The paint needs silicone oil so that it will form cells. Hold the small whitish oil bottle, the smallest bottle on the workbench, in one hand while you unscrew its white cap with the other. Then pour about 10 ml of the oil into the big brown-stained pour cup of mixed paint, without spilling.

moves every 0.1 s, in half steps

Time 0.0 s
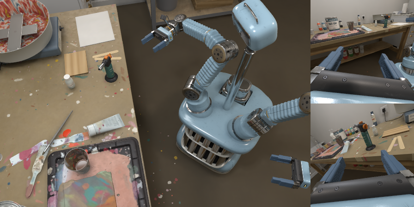C560 R484761488423507436439523576094e577744463 L609761327403507524525526593094e665747392

R499498502 L499498502
R499494502 L499492502
R499482502e500484500 L499480502e500484500
R500466500e500466500 L502464501e500466500
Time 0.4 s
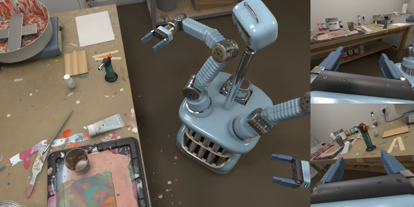C560 R484758488423507436439523576094e577743463 L609758327403507524525526593094e665746392

R502452501e501456498 L502450501e500454500
R500444503e501456498 L499444502e500454500
R499446502e500456500 L499446502e500456500
R499452502e500456500 L499450502e500456500
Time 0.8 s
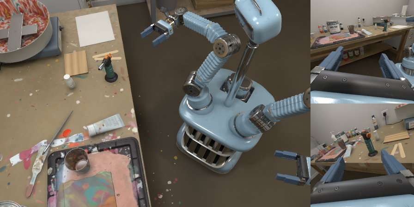C560 R484748488423507436439523576094e577734463 L609748327403507524525526593094e665737393

R499456502e500456500 L500454500e500456500
R499456502e500456500 L499454502e500456500
R500456500e500456500 L499456502e500456500
R500462503e500456500 L499460502e500456500
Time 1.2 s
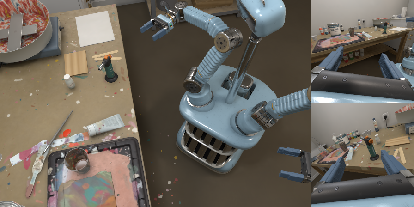C560 R484739488423507436439523576094e577725463 L609739327403507524525526593094e665728393

R500474503e499462502 L500472500e500462497
hold
hold
L500498503
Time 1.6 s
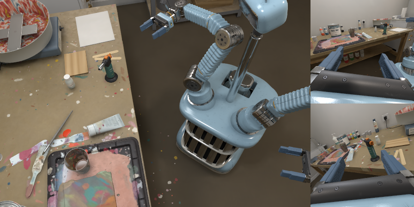C560 R484737488423507436439523576094e577720463 L609737327403507524525526593094e665723392

hold
hold
R490500500500498500500 L491496506497500498500
R476502499503496500496 L479498512494502495496
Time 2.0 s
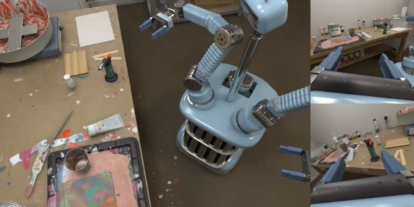C560 R483737488424507436439523575094e577720464 L609737327403507524525526593094e665723393

R457506498506494499500 L460498523490502490500
R440508497508492499496 L446500529486502485492
R421512496510490497500 L429500539480504480500
R404514496511488498496 L417502545476504475496
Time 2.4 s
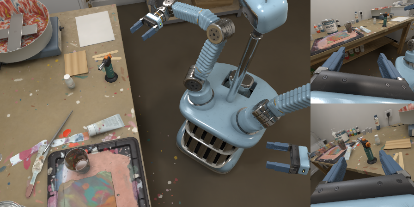C560 R471739487428512432435520573086e568718470 L598738333405519525530533590086e668724397

R396516495513486500500 L409502549475504474500
R395516494513486500496 L407502551473504475495
R393516493514486498500 L406502550472504474500
R395516494514486498495 L409502549473504473496
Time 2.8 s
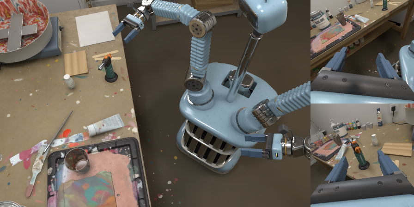C560 R447743485437521425426513566073e549717480 L576739344413544521541544580073e668724400

R396516492513486500500 L409500549475504474500
R397518491511488498500 L407500548475504474495
R402522482511488498500 L407502548472504474500
R407524471513486500500 L410500548473504475496
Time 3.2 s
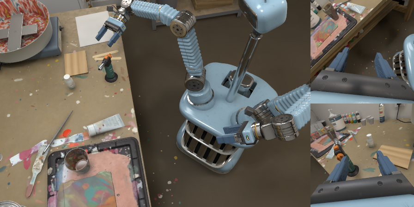C560 R426748482445529421420509559073e527721485 L557740354424563513553549570064e662722397

R414528458513486500500 L411500546473504475500
R419534448514486498497 L411500546473504475496
R424538438514486498500 L410500548475506474500
R427536434513486500500 L411498546475506474495
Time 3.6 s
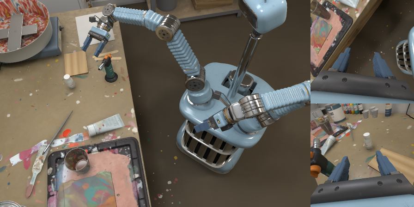C560 R409756471455537419414504550070e510727486 L538740364438578503565549558055e648719389

R429536435513488500500 L413498543473504475500
R432536437513488500500 L419498542475504477497
R442532444510488500500 L429498539477504480500
R453524455508490499500 L442498531482504484500
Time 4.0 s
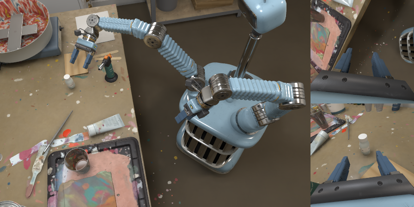C560 R395764458463545419409501542070e495736484 L521741372451587491574547548052e626719385

R469514467507494500500 L462498521487502488500
R482506481504498501500 L477498510492500494500
R493500492502498501500 L491498506497500498500
R500498497
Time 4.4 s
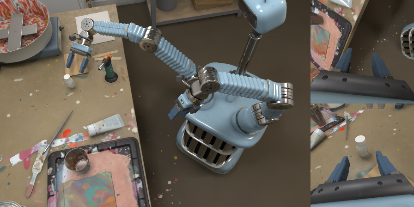C560 R391766455465547419408500540070e489741482 L516741375455588487577546545052e616721386

hold
L503496500
hold
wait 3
R503492502 L504496501
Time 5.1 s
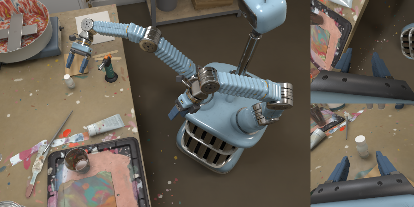C560 R391766454465547419408500540070e489741482 L516741375455588487577546545052e616721386

L504494501
R504492501
hold
hold
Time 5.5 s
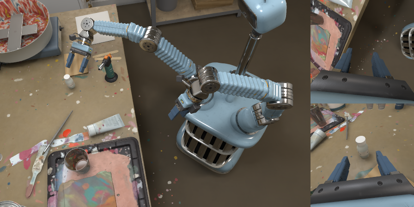C560 R391765455465547419408500540070e490741482 L516740375455588487577546545052e616721386

hold
R500500497497500500500
R497504490493500502500
R492508481488500506500
R489510472484500508500
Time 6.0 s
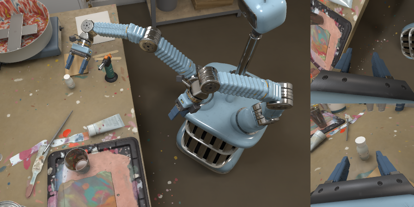C560 R390767453464543417408500540070e489742482 L516740375455588487577546545052e616721386

R485516464481500508500
R483518460481502508500
R481518458482502507500
R484516461488500506500
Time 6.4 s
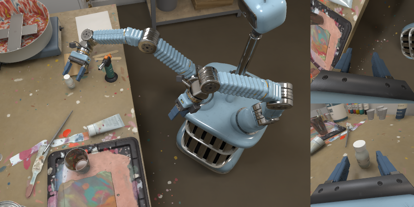C560 R387771446462531413409500540070e487744481 L516740375455588487577546545052e616721386

R488512466492500504500
R492506474
R495502484
R499498492
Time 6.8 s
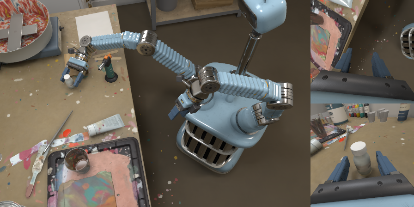C560 R384774439461526412409501540070e485745480 L516740375455588487577546545052e616721386

hold
R503496500
hold
R502496501500500500493
hold
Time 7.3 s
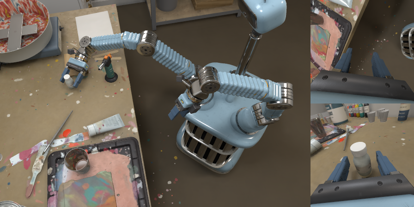C560 R383774438461526412409501541069e485745479 L516740375455588487577546545052e616721386

R502496501500500500493
R503496500500500500493
hold
R503496500500500503493
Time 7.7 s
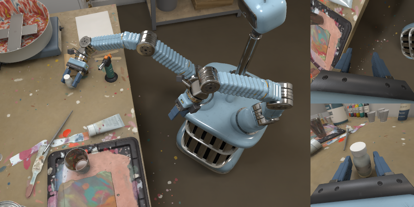C560 R383774438461526412409501541056e485746479 L516740375455588487577546545052e616721386

R502496501
R502494501500500500493
hold
R503496500500500500493
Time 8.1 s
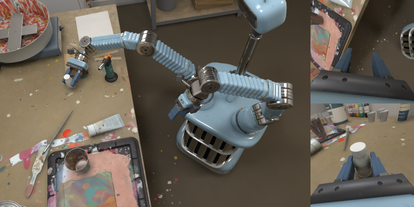C560 R383774438461526412409500541042e485746479 L516740375455588487577546545052e616721386

hold
R503496500500500500493
hold
R502496501500500500493
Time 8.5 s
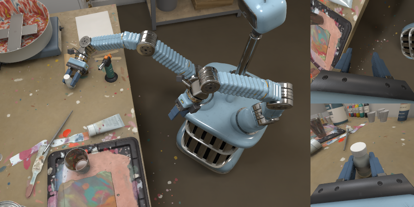C560 R383774438461526412409500541037e485745479 L516740375455588487577546545052e616721386

hold
hold
R505486504 L504498501479538494500
R505474506 L504498501461574489500
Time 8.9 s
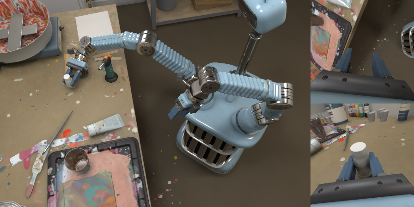C560 R383773438461526412409500541037e485745479 L516740375455588487581547536052e616721386

R508452509 L503496500454592485500
R511434508499498502500 L502496501455592487500
R520418500 L503496500452592487500
R527412487499496504500 L504496501452592487500
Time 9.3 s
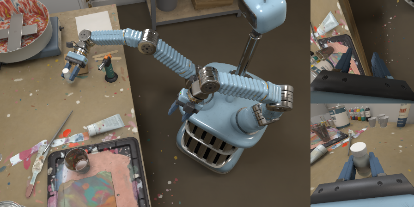C560 R385762440461526411408500540037e487743480 L516740375455588487585538463052e616721384

R535412466500494507500 L503498500454592485500
R539416447500492507500 L502498501454592485500
R545422433498492509500 L503498500454592485500
R548424426500492510500 L503496502452592487500
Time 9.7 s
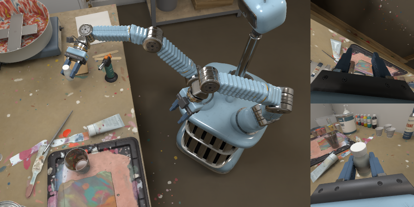C560 R393745430465523410407495535037e494737477 L516740375455588487543508410052e615722382

R548426421500492510500 L503498500452592487500
R548426421498492509500 L502498501454592485500
R552430424497490510500 L503498500454592485500
R555436426499490512500 L502496501454592485500
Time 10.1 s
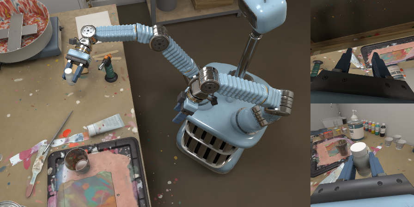C560 R402731413469521407405489530037e500731475 L516740375455588487479475405052e615723380

R563450432500490510500 L503496500452594487500
R571470438498492509500 L503496502452594487500
R583492449498492509500 L503498502452592487500
R592512456500492510500 L502498501452592487500
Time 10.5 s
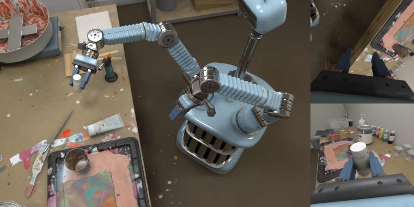C560 R416725400473518405405483524037e509726476 L516740375455588487425455452052e614724378

R600526462500490510500 L503498500454592485500
R603534465500490510500 L503496500454592485500
R603536465500490510500 L503496500452594487500e492510481
R603536465501490508500 L503498500456586489500
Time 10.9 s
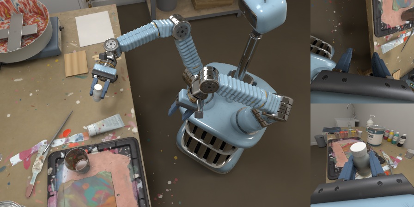C560 R437732392477516404405475519037e523721482 L516740375455589487412459524052e613725375

R603538465501490508500 L503498500470556493500
R605538466500490510500e548492519 L503496502488522496500
R605538466500490510500 L502496501
R604536468500490510500
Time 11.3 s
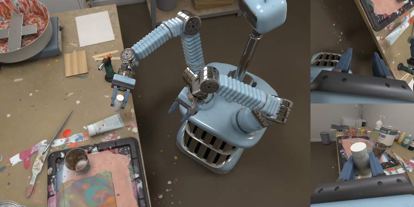C560 R458740385482514403406469513037e534719487 L516740375455589487420467550052e612726374

R605536466500490510500
R603536465500490510500
R603538465501490508500
R602538466501490508500
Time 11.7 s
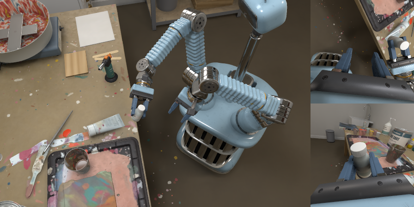C560 R479749377488513402407463506037e540720491 L516740375455589487420467550052e612726374

R602536466500490510500
R599536467498490509500
R589532471500492507500
R572526476500494507500
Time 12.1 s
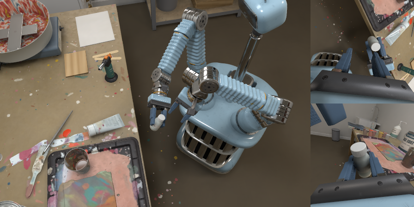C560 R497756371493512401409458501037e541720492 L516740375455589487420467550052e612726374

R552516484
R533510492500496503500
R518504496
hold
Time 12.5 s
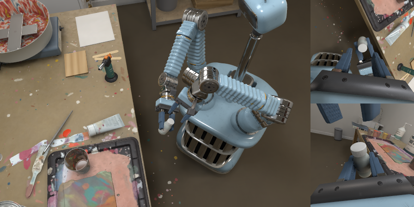C560 R506760368495512401411455499037e542720492 L516740375455588487420467550052e612726374

hold
hold
L500502500
L497506500
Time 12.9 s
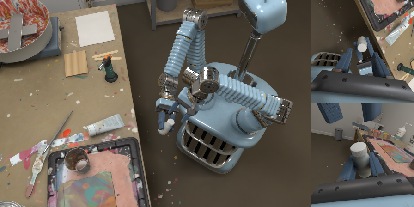C560 R507760368496512401411455498037e542720492 L516740375455588487420467550052e612726374

L494514498
R502496501 L490522497
L486528495
L485532496
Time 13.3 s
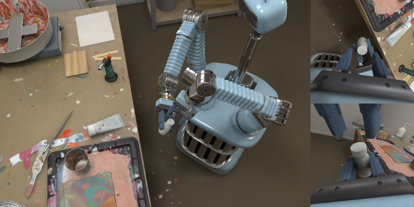C560 R506760368495512401411455499037e542720492 L514745374455589487420467550052e612727372

L485530496
L488526496
L492518497
L496510499
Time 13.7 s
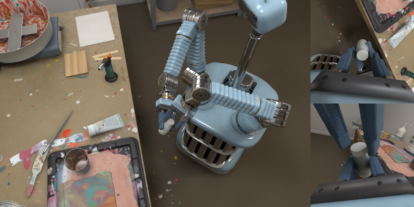C560 R506760368495512401411455499037e542720492 L511751373455589487420467550052e611728371

L500502500
hold
hold
L502496501500500500493
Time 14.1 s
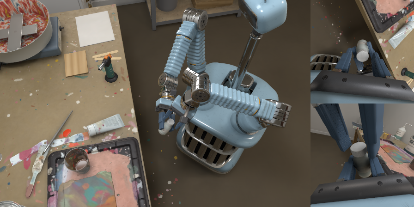C560 R506760368495512401411455499037e542720492 L511752373455588487420467550052e611728371

hold
L502498501500500500493
hold
L503498500500500500493
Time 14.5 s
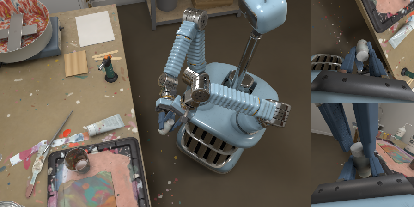C560 R506760368495512401411455499037e542720492 L510752373456589487420467550039e611728371

hold
L502496501500500500493
hold
hold
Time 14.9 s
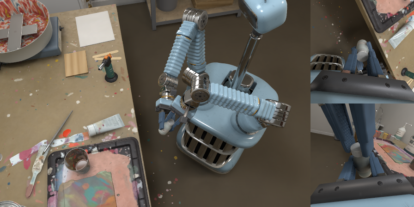C560 R506760368496512401411455499037e542720492 L510752373456589487420467550029e611728371

L503496500500500500493
L503496500500500500493
hold
hold
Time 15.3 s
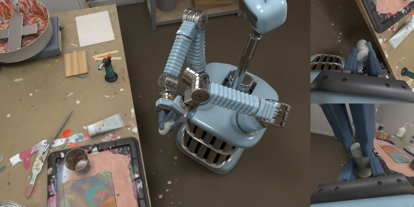C560 R506760368495512401411455499037e542720492 L510752373456589487420467550029e611728371

L503496502520462507500
L503496502539424511500
L503496502549402514500
L502496501549402514500
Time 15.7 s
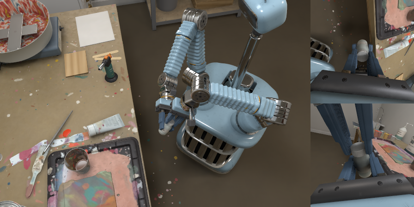C560 R507760368496512401411455498037e541720492 L511752373456589487410456504029e612727373

L502496501548402516500
L503496500548402516500
L503496500548404516500
L503496500549402514500e501496508
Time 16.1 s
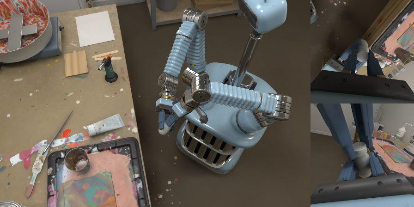C560 R506760368496512401411455498037e541720492 L511752373455588487438459433029e613725376

L502496501549402514500
L502496501549402514500
L504496501548402516500
L503496500546404515500
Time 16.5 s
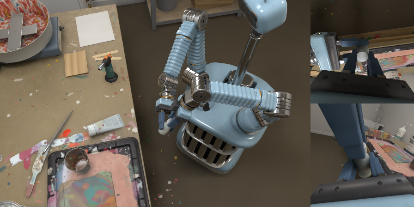C560 R506760368496512401411455498037e541720492 L511752373455588487502487401029e613724379

L503496500549402514500
L502496501549402514500
L503496500549402514500
L504496501549404514500
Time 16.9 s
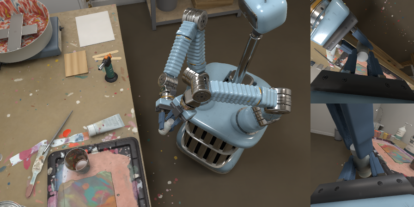C560 R506760368496512401411455498037e541720492 L511752373455589487565522427029e614722382

L503496500548402516500
L502496501548402513500
L502496501549402514500
L503496500549402514500
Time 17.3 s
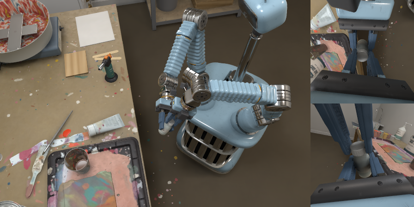C560 R506760368496512401411455498037e541720492 L511752373455589487589544496029e614721384

L504496501548404516500
L504496501549404514500
L504496501549404514500
L502496501549402514500
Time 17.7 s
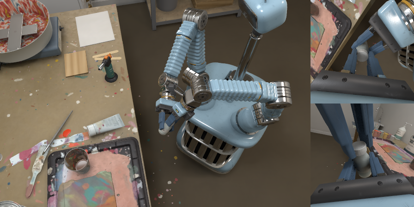C560 R507760368495513401411455498037e542720492 L511751373455588487562541567029e614721387

L502496501548402513500e498500506
L503496500548408513500
L503498500534430511500e498496519
L503498502522454507500e495492546
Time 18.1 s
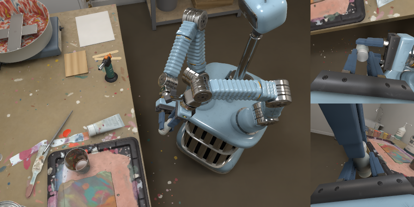C560 R506760368495512401411455498037e541720492 L511751373456589487505517598029e614720389

L503498502515468504500e490490567
L502498501514472505500e485492574
L503498500514470505500e482496571
L503498500515470504500e476502569
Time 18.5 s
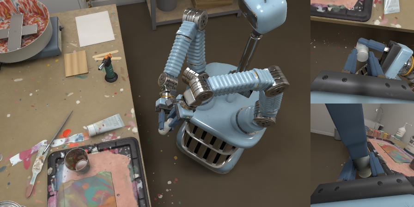C560 R506760368496512401411455499037e542720492 L511751373455589487482505598029e611719403

L503494500510476503500e477504558
L506492499e485504536
L507492500502496501500e495502516
L506494499
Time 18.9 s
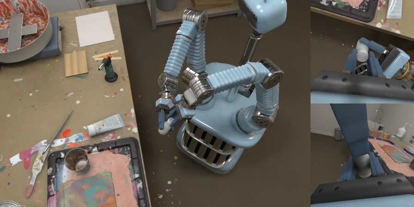C560 R506760368496512401411455499037e542720492 L511750373455589487472500596029e608719412

hold
hold
L501500498
L500504497500500500513
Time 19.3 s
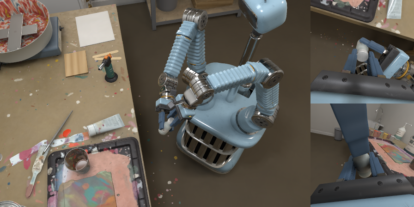C560 R506760368495512401411455499037e542720492 L511750373455589487472500596029e608719412

Le492502507
hold
hold
R503496500501500498500 L502496501499500502500
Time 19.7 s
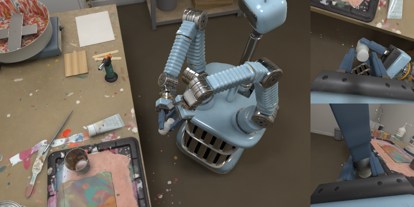C560 R506760368495512401411455499037e542720492 L511751373456589487472500596042e607719413

R506498502504500488500 L502494501497500508500
R510500503506500475500 L499490502495500516500e523494520
R512502504508500469500 L498490499494500521500e525494526
R510502503510500470500 L496494499493500520500e523496527
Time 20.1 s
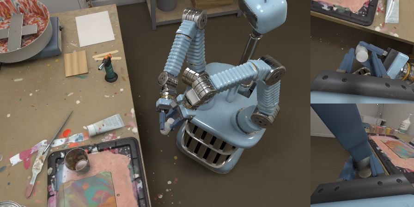C560 R508760368498517401405469497037e541720493 L510750373447584485472500596042e611719416

R510500503510500470500 L495494496493500520500e522498524
R512500504509500467500 L494494498494500521500e519498524
R514500505509500467500 L494492498494500521500e519498524
R512498504510500470500 L496494499494500518500e516498522
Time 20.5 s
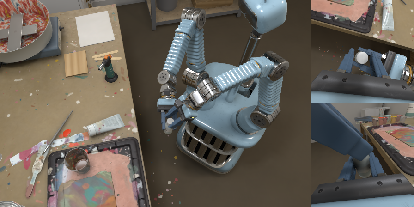C560 R510761369503523403400491495037e540721495 L509750372436575481472500596042e616718421

R508498503507502480500 L498494499496500512500
R504498501
L503496500
L503498502500500500493
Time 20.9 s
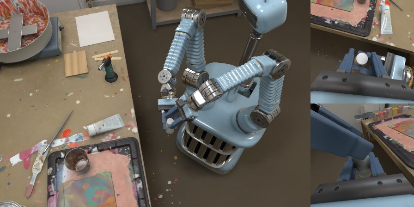C560 R510762369504526404400500496037e540721495 L508749372432571480472500596042e617718422

hold
L503496500
hold
hold
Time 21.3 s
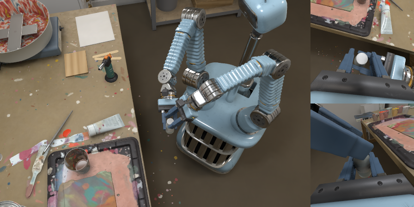C560 R510762369504526404400500496037e540721495 L508749372432571480472500596039e617718422

L502496501500500500493
L502496501500500500493
L503498502500500500493
L504498501500500500493
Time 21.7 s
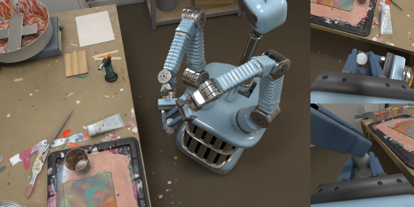C560 R510762369504526404400500496037e540721495 L508749372432571480472500596029e617718422

hold
L503496500500500500493
L502492501
L503486502
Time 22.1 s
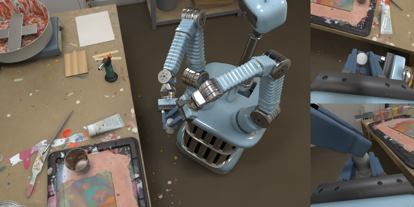C560 R511761369504526404400500496037e540721495 L508749372433571480472500596029e617718422

R502496501 L508476503
L515468504
L527462507
L534460511
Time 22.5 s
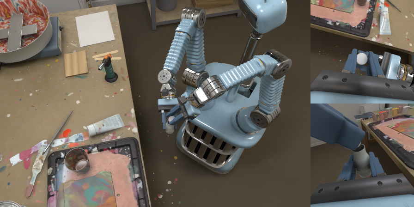C560 R510761369504526404400500496037e540721495 L511744373433571480472500596029e619717422

L538462513
L536470512
L531480508e523500510
L522486507e513502512
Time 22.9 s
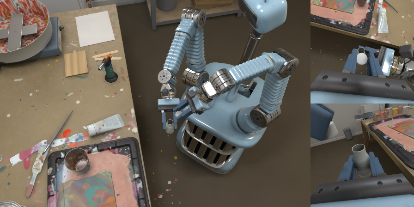C560 R510761369504526404400500496037e540721495 L518738375432571480472500596029e625717423

L514492505e506502509
hold
hold
hold
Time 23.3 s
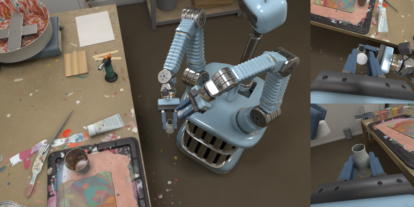C560 R510761369504526404400500496037e540721495 L519737375433571480472500596029e626717424

R492492497500500503500
R479486494501502506500
R460478487501506508500
R442470481502510511500
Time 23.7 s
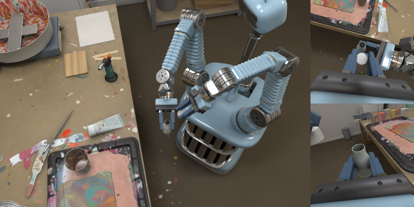C560 R506759368501527404400497498037e539721493 L519737375433571480472500596029e626717424

R421462476502512517500
R407456474503514520500
R398452469504516521500
R397450468504518521500
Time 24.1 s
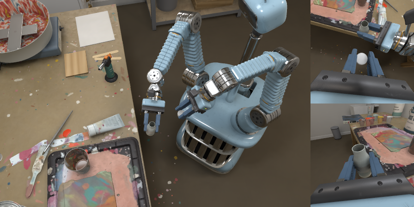C560 R490753363491529405401486505037e533719486 L519737375433571480472500596029e626717424

R395450470504518521500
R397450471503518522500
R397454471503518522500
R394460468503518522500
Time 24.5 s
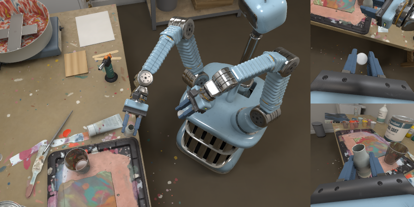C560 R468744357475530408406471516037e523720477 L519737375432571480472500596029e626717424

R392466467504516521500
R391472466503516522500
R391476466503516522500
R393480466503516522500
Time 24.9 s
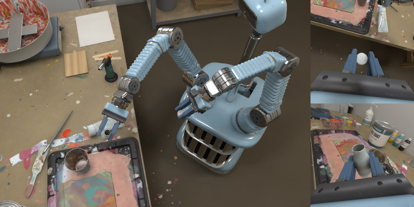C560 R442738349459528413415455526037e510725467 L519737375433571480472500596029e626717424

R392480467506518522500
R392480467506518522500
R394480468505516524500
R400484470505516524500
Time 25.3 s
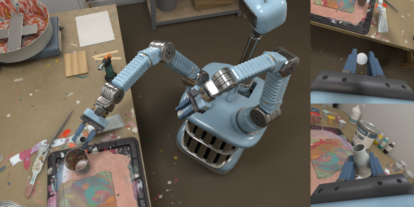C560 R419735342445525420426442533037e501732451 L519737375432571480472500596029e626717424

R413486476505514526500 L502496501
R436492479509510529500
R457500488513506530500
R476508492515504531500
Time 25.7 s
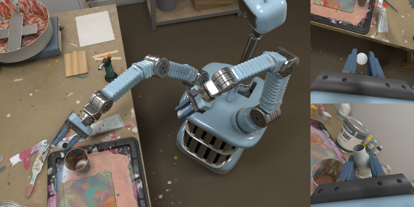C560 R404734338436518426441427533037e496740439 L519737375433571480472500596029e626717425

R492512497518502533500
R500516500518500533500
R503512500516500529500
R503510500515500524500
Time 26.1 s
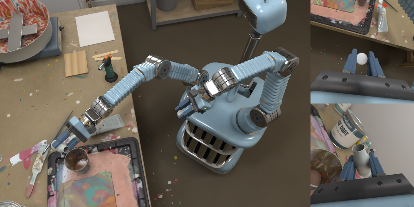C560 R402738338432512428460412524037e498738437 L519737375433571480472500596029e626717425

R503506500511500516500
R503502502507500510500
hold
R503496500500502503500
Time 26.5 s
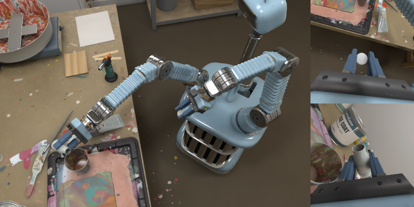C560 R402739338431510429467407519037e499738436 L519737375433571480472500596029e626717425

R503496500
hold
hold
hold
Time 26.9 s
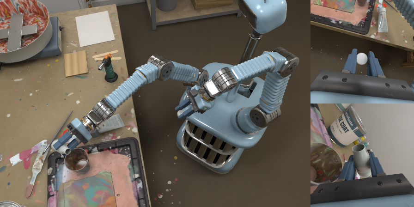C560 R402739337430510429468407519037e500737435 L519737375433571480472500596029e626717425

hold
hold
hold
hold
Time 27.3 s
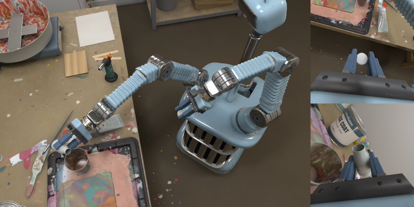C560 R402739337430510429468407519037e500737435 L519737375433571480472500596029e626717425

hold
hold
R502496501502498504500
R503496500506500509500
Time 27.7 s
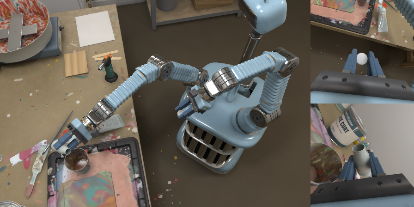C560 R402739337430510429468407518037e500737436 L519737375433571480472500596029e626717425

R504498501510500517500
R507498498513500522500
R506500499515500526500
R506498499514500525500
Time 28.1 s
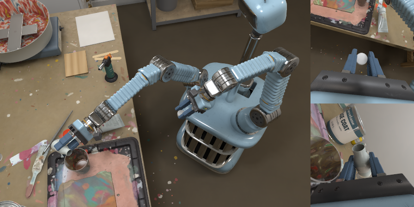C560 R403740337429506430482402510037e503736433 L519737375433571480472500596029e626717425

R504498501512500521500
R503498500509500514500
R503498500506500509500
hold
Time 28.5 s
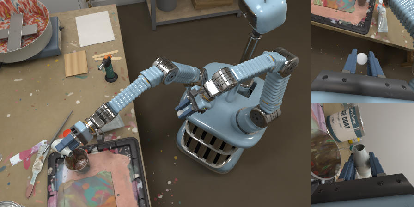C560 R403740337429502430494400503037e506736430 L519737375433571480472500596029e626717425

hold
hold
hold
hold
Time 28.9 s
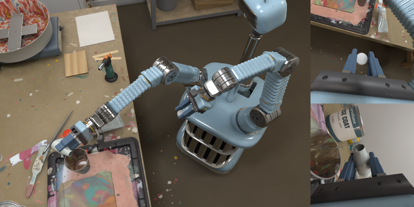C560 R403740337429502430494400503037e506736430 L519737375433571480472500596029e626717425

hold
hold
hold
hold
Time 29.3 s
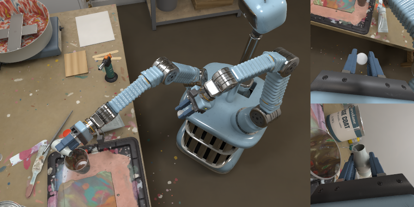C560 R403740337429502430494400503037e506736430 L519737375433571480472500596029e626717425

hold
hold
hold
hold
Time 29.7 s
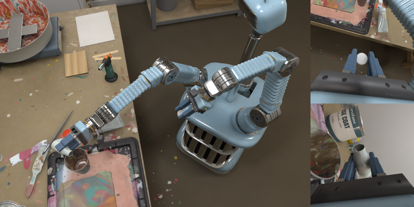C560 R403740337429502430494400503037e506736430 L519737375433571480472500596029e626717425

hold
hold
R502496501497500498500
R502494501495500494500
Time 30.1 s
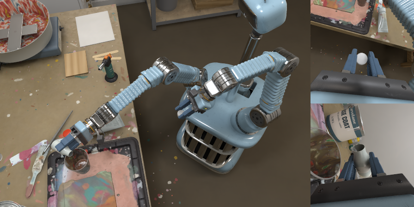C560 R403740337429502430493400504037e506736430 L519737375433571480472500596029e626717425

R502494501491500486500
R500494503487500478500
R500494503484500471500
R500490503484500471500
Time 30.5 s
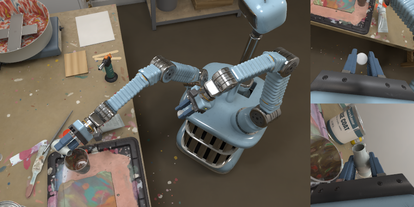C560 R402740337429507430478403513037e502737433 L519737375433571480472500596029e626717425

R503490502488500479500
R503492502492500487500
R503496500495500494500
R502496501
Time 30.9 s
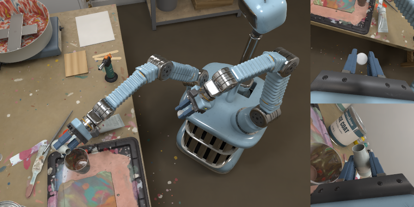C560 R402739338430510429467407519037e500737436 L519737375433571480472500596029e626717425

hold
hold
hold
hold
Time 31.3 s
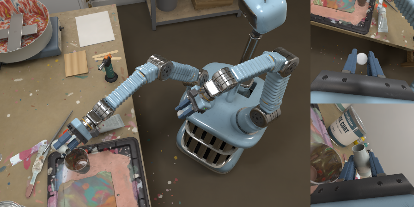C560 R402739338430510429467407519037e500737436 L519737375433571480472500596029e626717425

hold
hold
hold
hold
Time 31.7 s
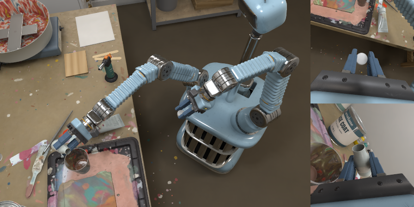C560 R402739338430510429468407519037e500737436 L519737375433571480472500596029e626717425

hold
hold
hold
hold
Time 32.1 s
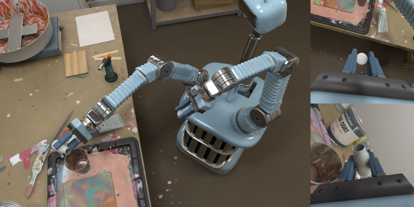C560 R402739338430510429468407519037e500737436 L519737375433571480472500596029e626717425

R502494501500500497500
R502492501496500492500
R498488503492500487500
R495484506489500482500
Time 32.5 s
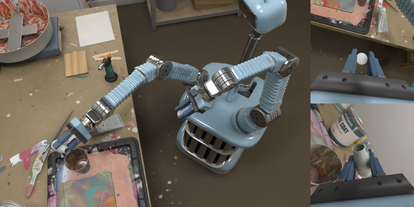C560 R402738338431511429463410522037e498738437 L519737375433571480472500596029e626717425

R493480512485500476500
R493480520483498472500
R488482536483498472500
R484484555485498474500
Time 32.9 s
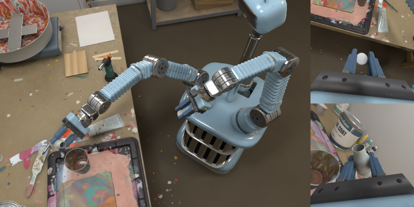C560 R399736342434516427447421531037e494740441 L519737375433571480472500596029e626717425

R483486577486498475500
R482488594488498476500
R482490604488496479500
R484492605490496480500
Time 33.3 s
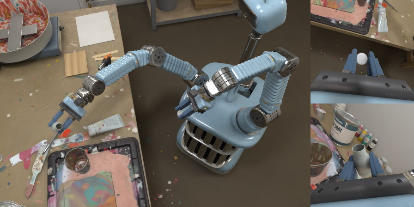C560 R396734358437520425435433536037e491738456 L519737376433571480472500596029e626717424

R484490608490496480500e493500577
R489486609490496480500e498500570 L502498501
R492484611491498478500e503498562 L494502501
R496484609490498477500 L483508502
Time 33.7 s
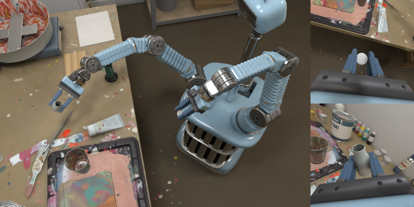C560 R392732383443523421424448540037e492737471 L518738376433571480472500596029e626717424

R496482609488496479500 L465516504499502502500
R498482610488496479500 L446524505499504502500
R497486608490496480500 L428534506500506500500
R496494602491498478500 L415540507500506500500
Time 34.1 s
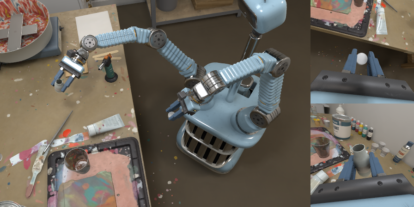C560 R392729405449525418416464541037e494737481 L507743376432571481474501597029e616719424

R491512596490498477500 L407546508500506503500
R489530589490496477500 L404546508500506503500
R483554580488496479500 L401546509500506503500
R479572569490498480500 L401546509499506502500
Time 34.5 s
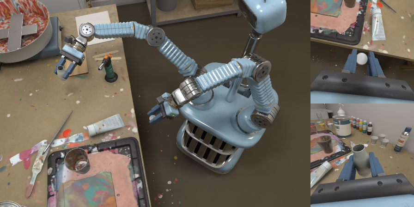C560 R389735424455526415411480541037e492740487 L487753378432571484478500597029e598724423

R477584560491498478500 L406546510499506502500
R478588553490498480500 L410550510502506501500
R481594546492496484500 L421556509502506501500
R487592535494498488500e478544533 L438562506
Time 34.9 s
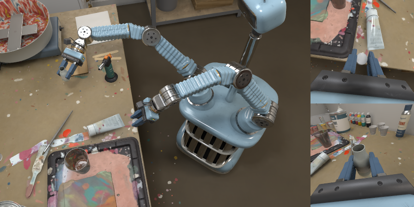C560 R384754435460525412409496541037e488748494 L468765380431572487481500598029e582733419

R494586521497498490500e485536531 L458564503499504502500
R499572512e488528523 L475558504
R501554506 L492548501
R502540504 L500536503
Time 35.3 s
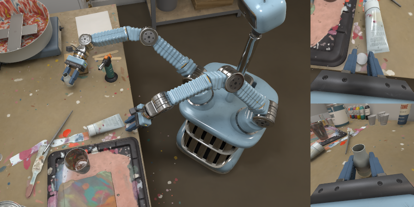C560 R383770438461526411408500540037e486753499 L461778380431571488483500599029e576738419

R504522501 L502520501
R503508500 L502510501
R503500500
hold
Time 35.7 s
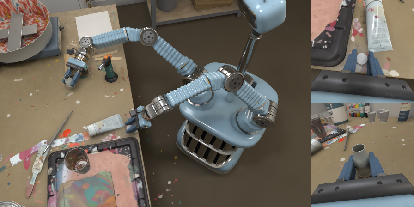C560 R383774438461526411408500540037e486754500 L461781380431571488483500599029e576738419

hold
hold
R502496501500500500525 L503496500502500501516
hold
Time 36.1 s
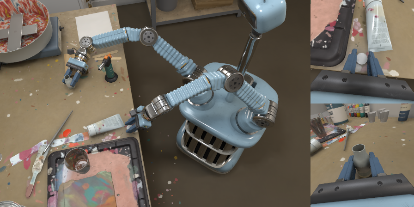C560 R383774438461526412408500540044e486754500 L461781380431571488483500599036e576738419

R503496500
hold
R505494504 L504494501
R507490510 L507488500
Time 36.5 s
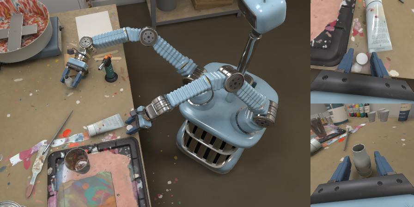C560 R383774438461526412408500540062e486754500 L461781380430571488483500599045e576738419

R511486518 L515476504
R516480529 L522464504
R520472540503500500500 L536454505
R523466550505500496500 L550446503499500502500
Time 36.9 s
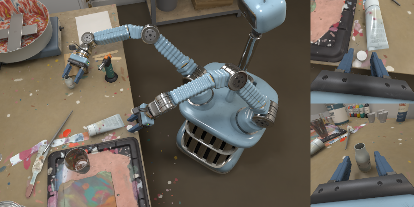C560 R386771444461527412408500540062e489752502 L466775381430571488483500599045e580734420

R525456553511500496500 L568442503
R525450551516500495500 L580444502499500502500
R524446548522500491500 L592446501500500503500
R521444543527500487500 L596450502500500503500e589460514
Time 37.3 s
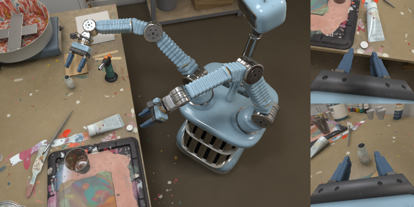C560 R390762454463538415408500540062e492746500 L481764381429569488483500599045e596725422

R518448536527500487500 L596452502499500502500
R514454528524500491500 L596452502499500502500
R512466521518500493500 L587456500499500502500
R509476514512500494500 L574464500499500502500
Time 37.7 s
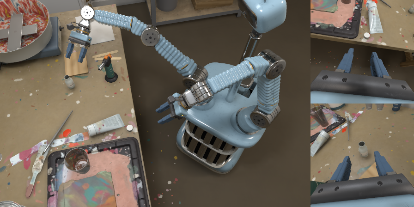C560 R393753461466554423408500540062e487748494 L500755381427568488484500599045e615718423

R506484509508500496500 L556472502499500502500
L537480500
L523488500
hold
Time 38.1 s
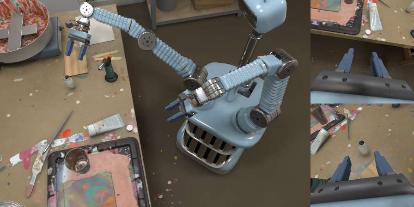C560 R394751462467558425408500540062e484751491 L509751381427567488484500599045e624717422

hold
hold
hold
hold
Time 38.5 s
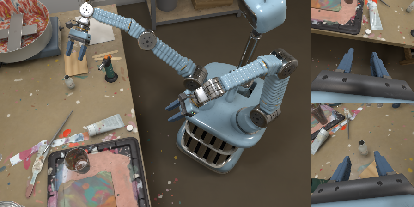C560 R394751462467558425408500540062e484751491 L509751381427567488484500599045e624717422

hold
hold
hold
hold
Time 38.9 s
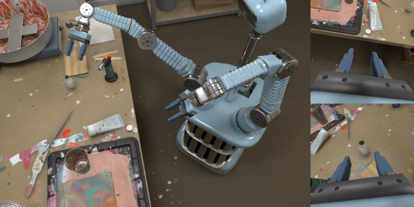C560 R394751462467558425408500540062e484751491 L509751381427567488484500599045e624717422

hold
hold
hold
hold
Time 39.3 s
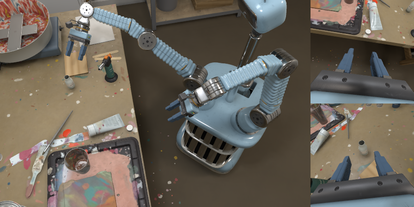C560 R394751462467558425408500540062e484751491 L509751381427567488484500599045e624717422

hold
hold
hold
hold
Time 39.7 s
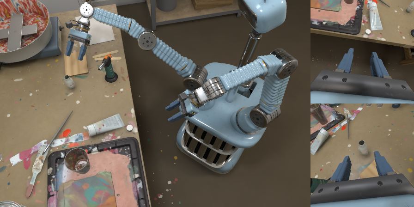C560 R394751462467558425408500540062e484751492 L509751381427567488484500599045e624717422

done
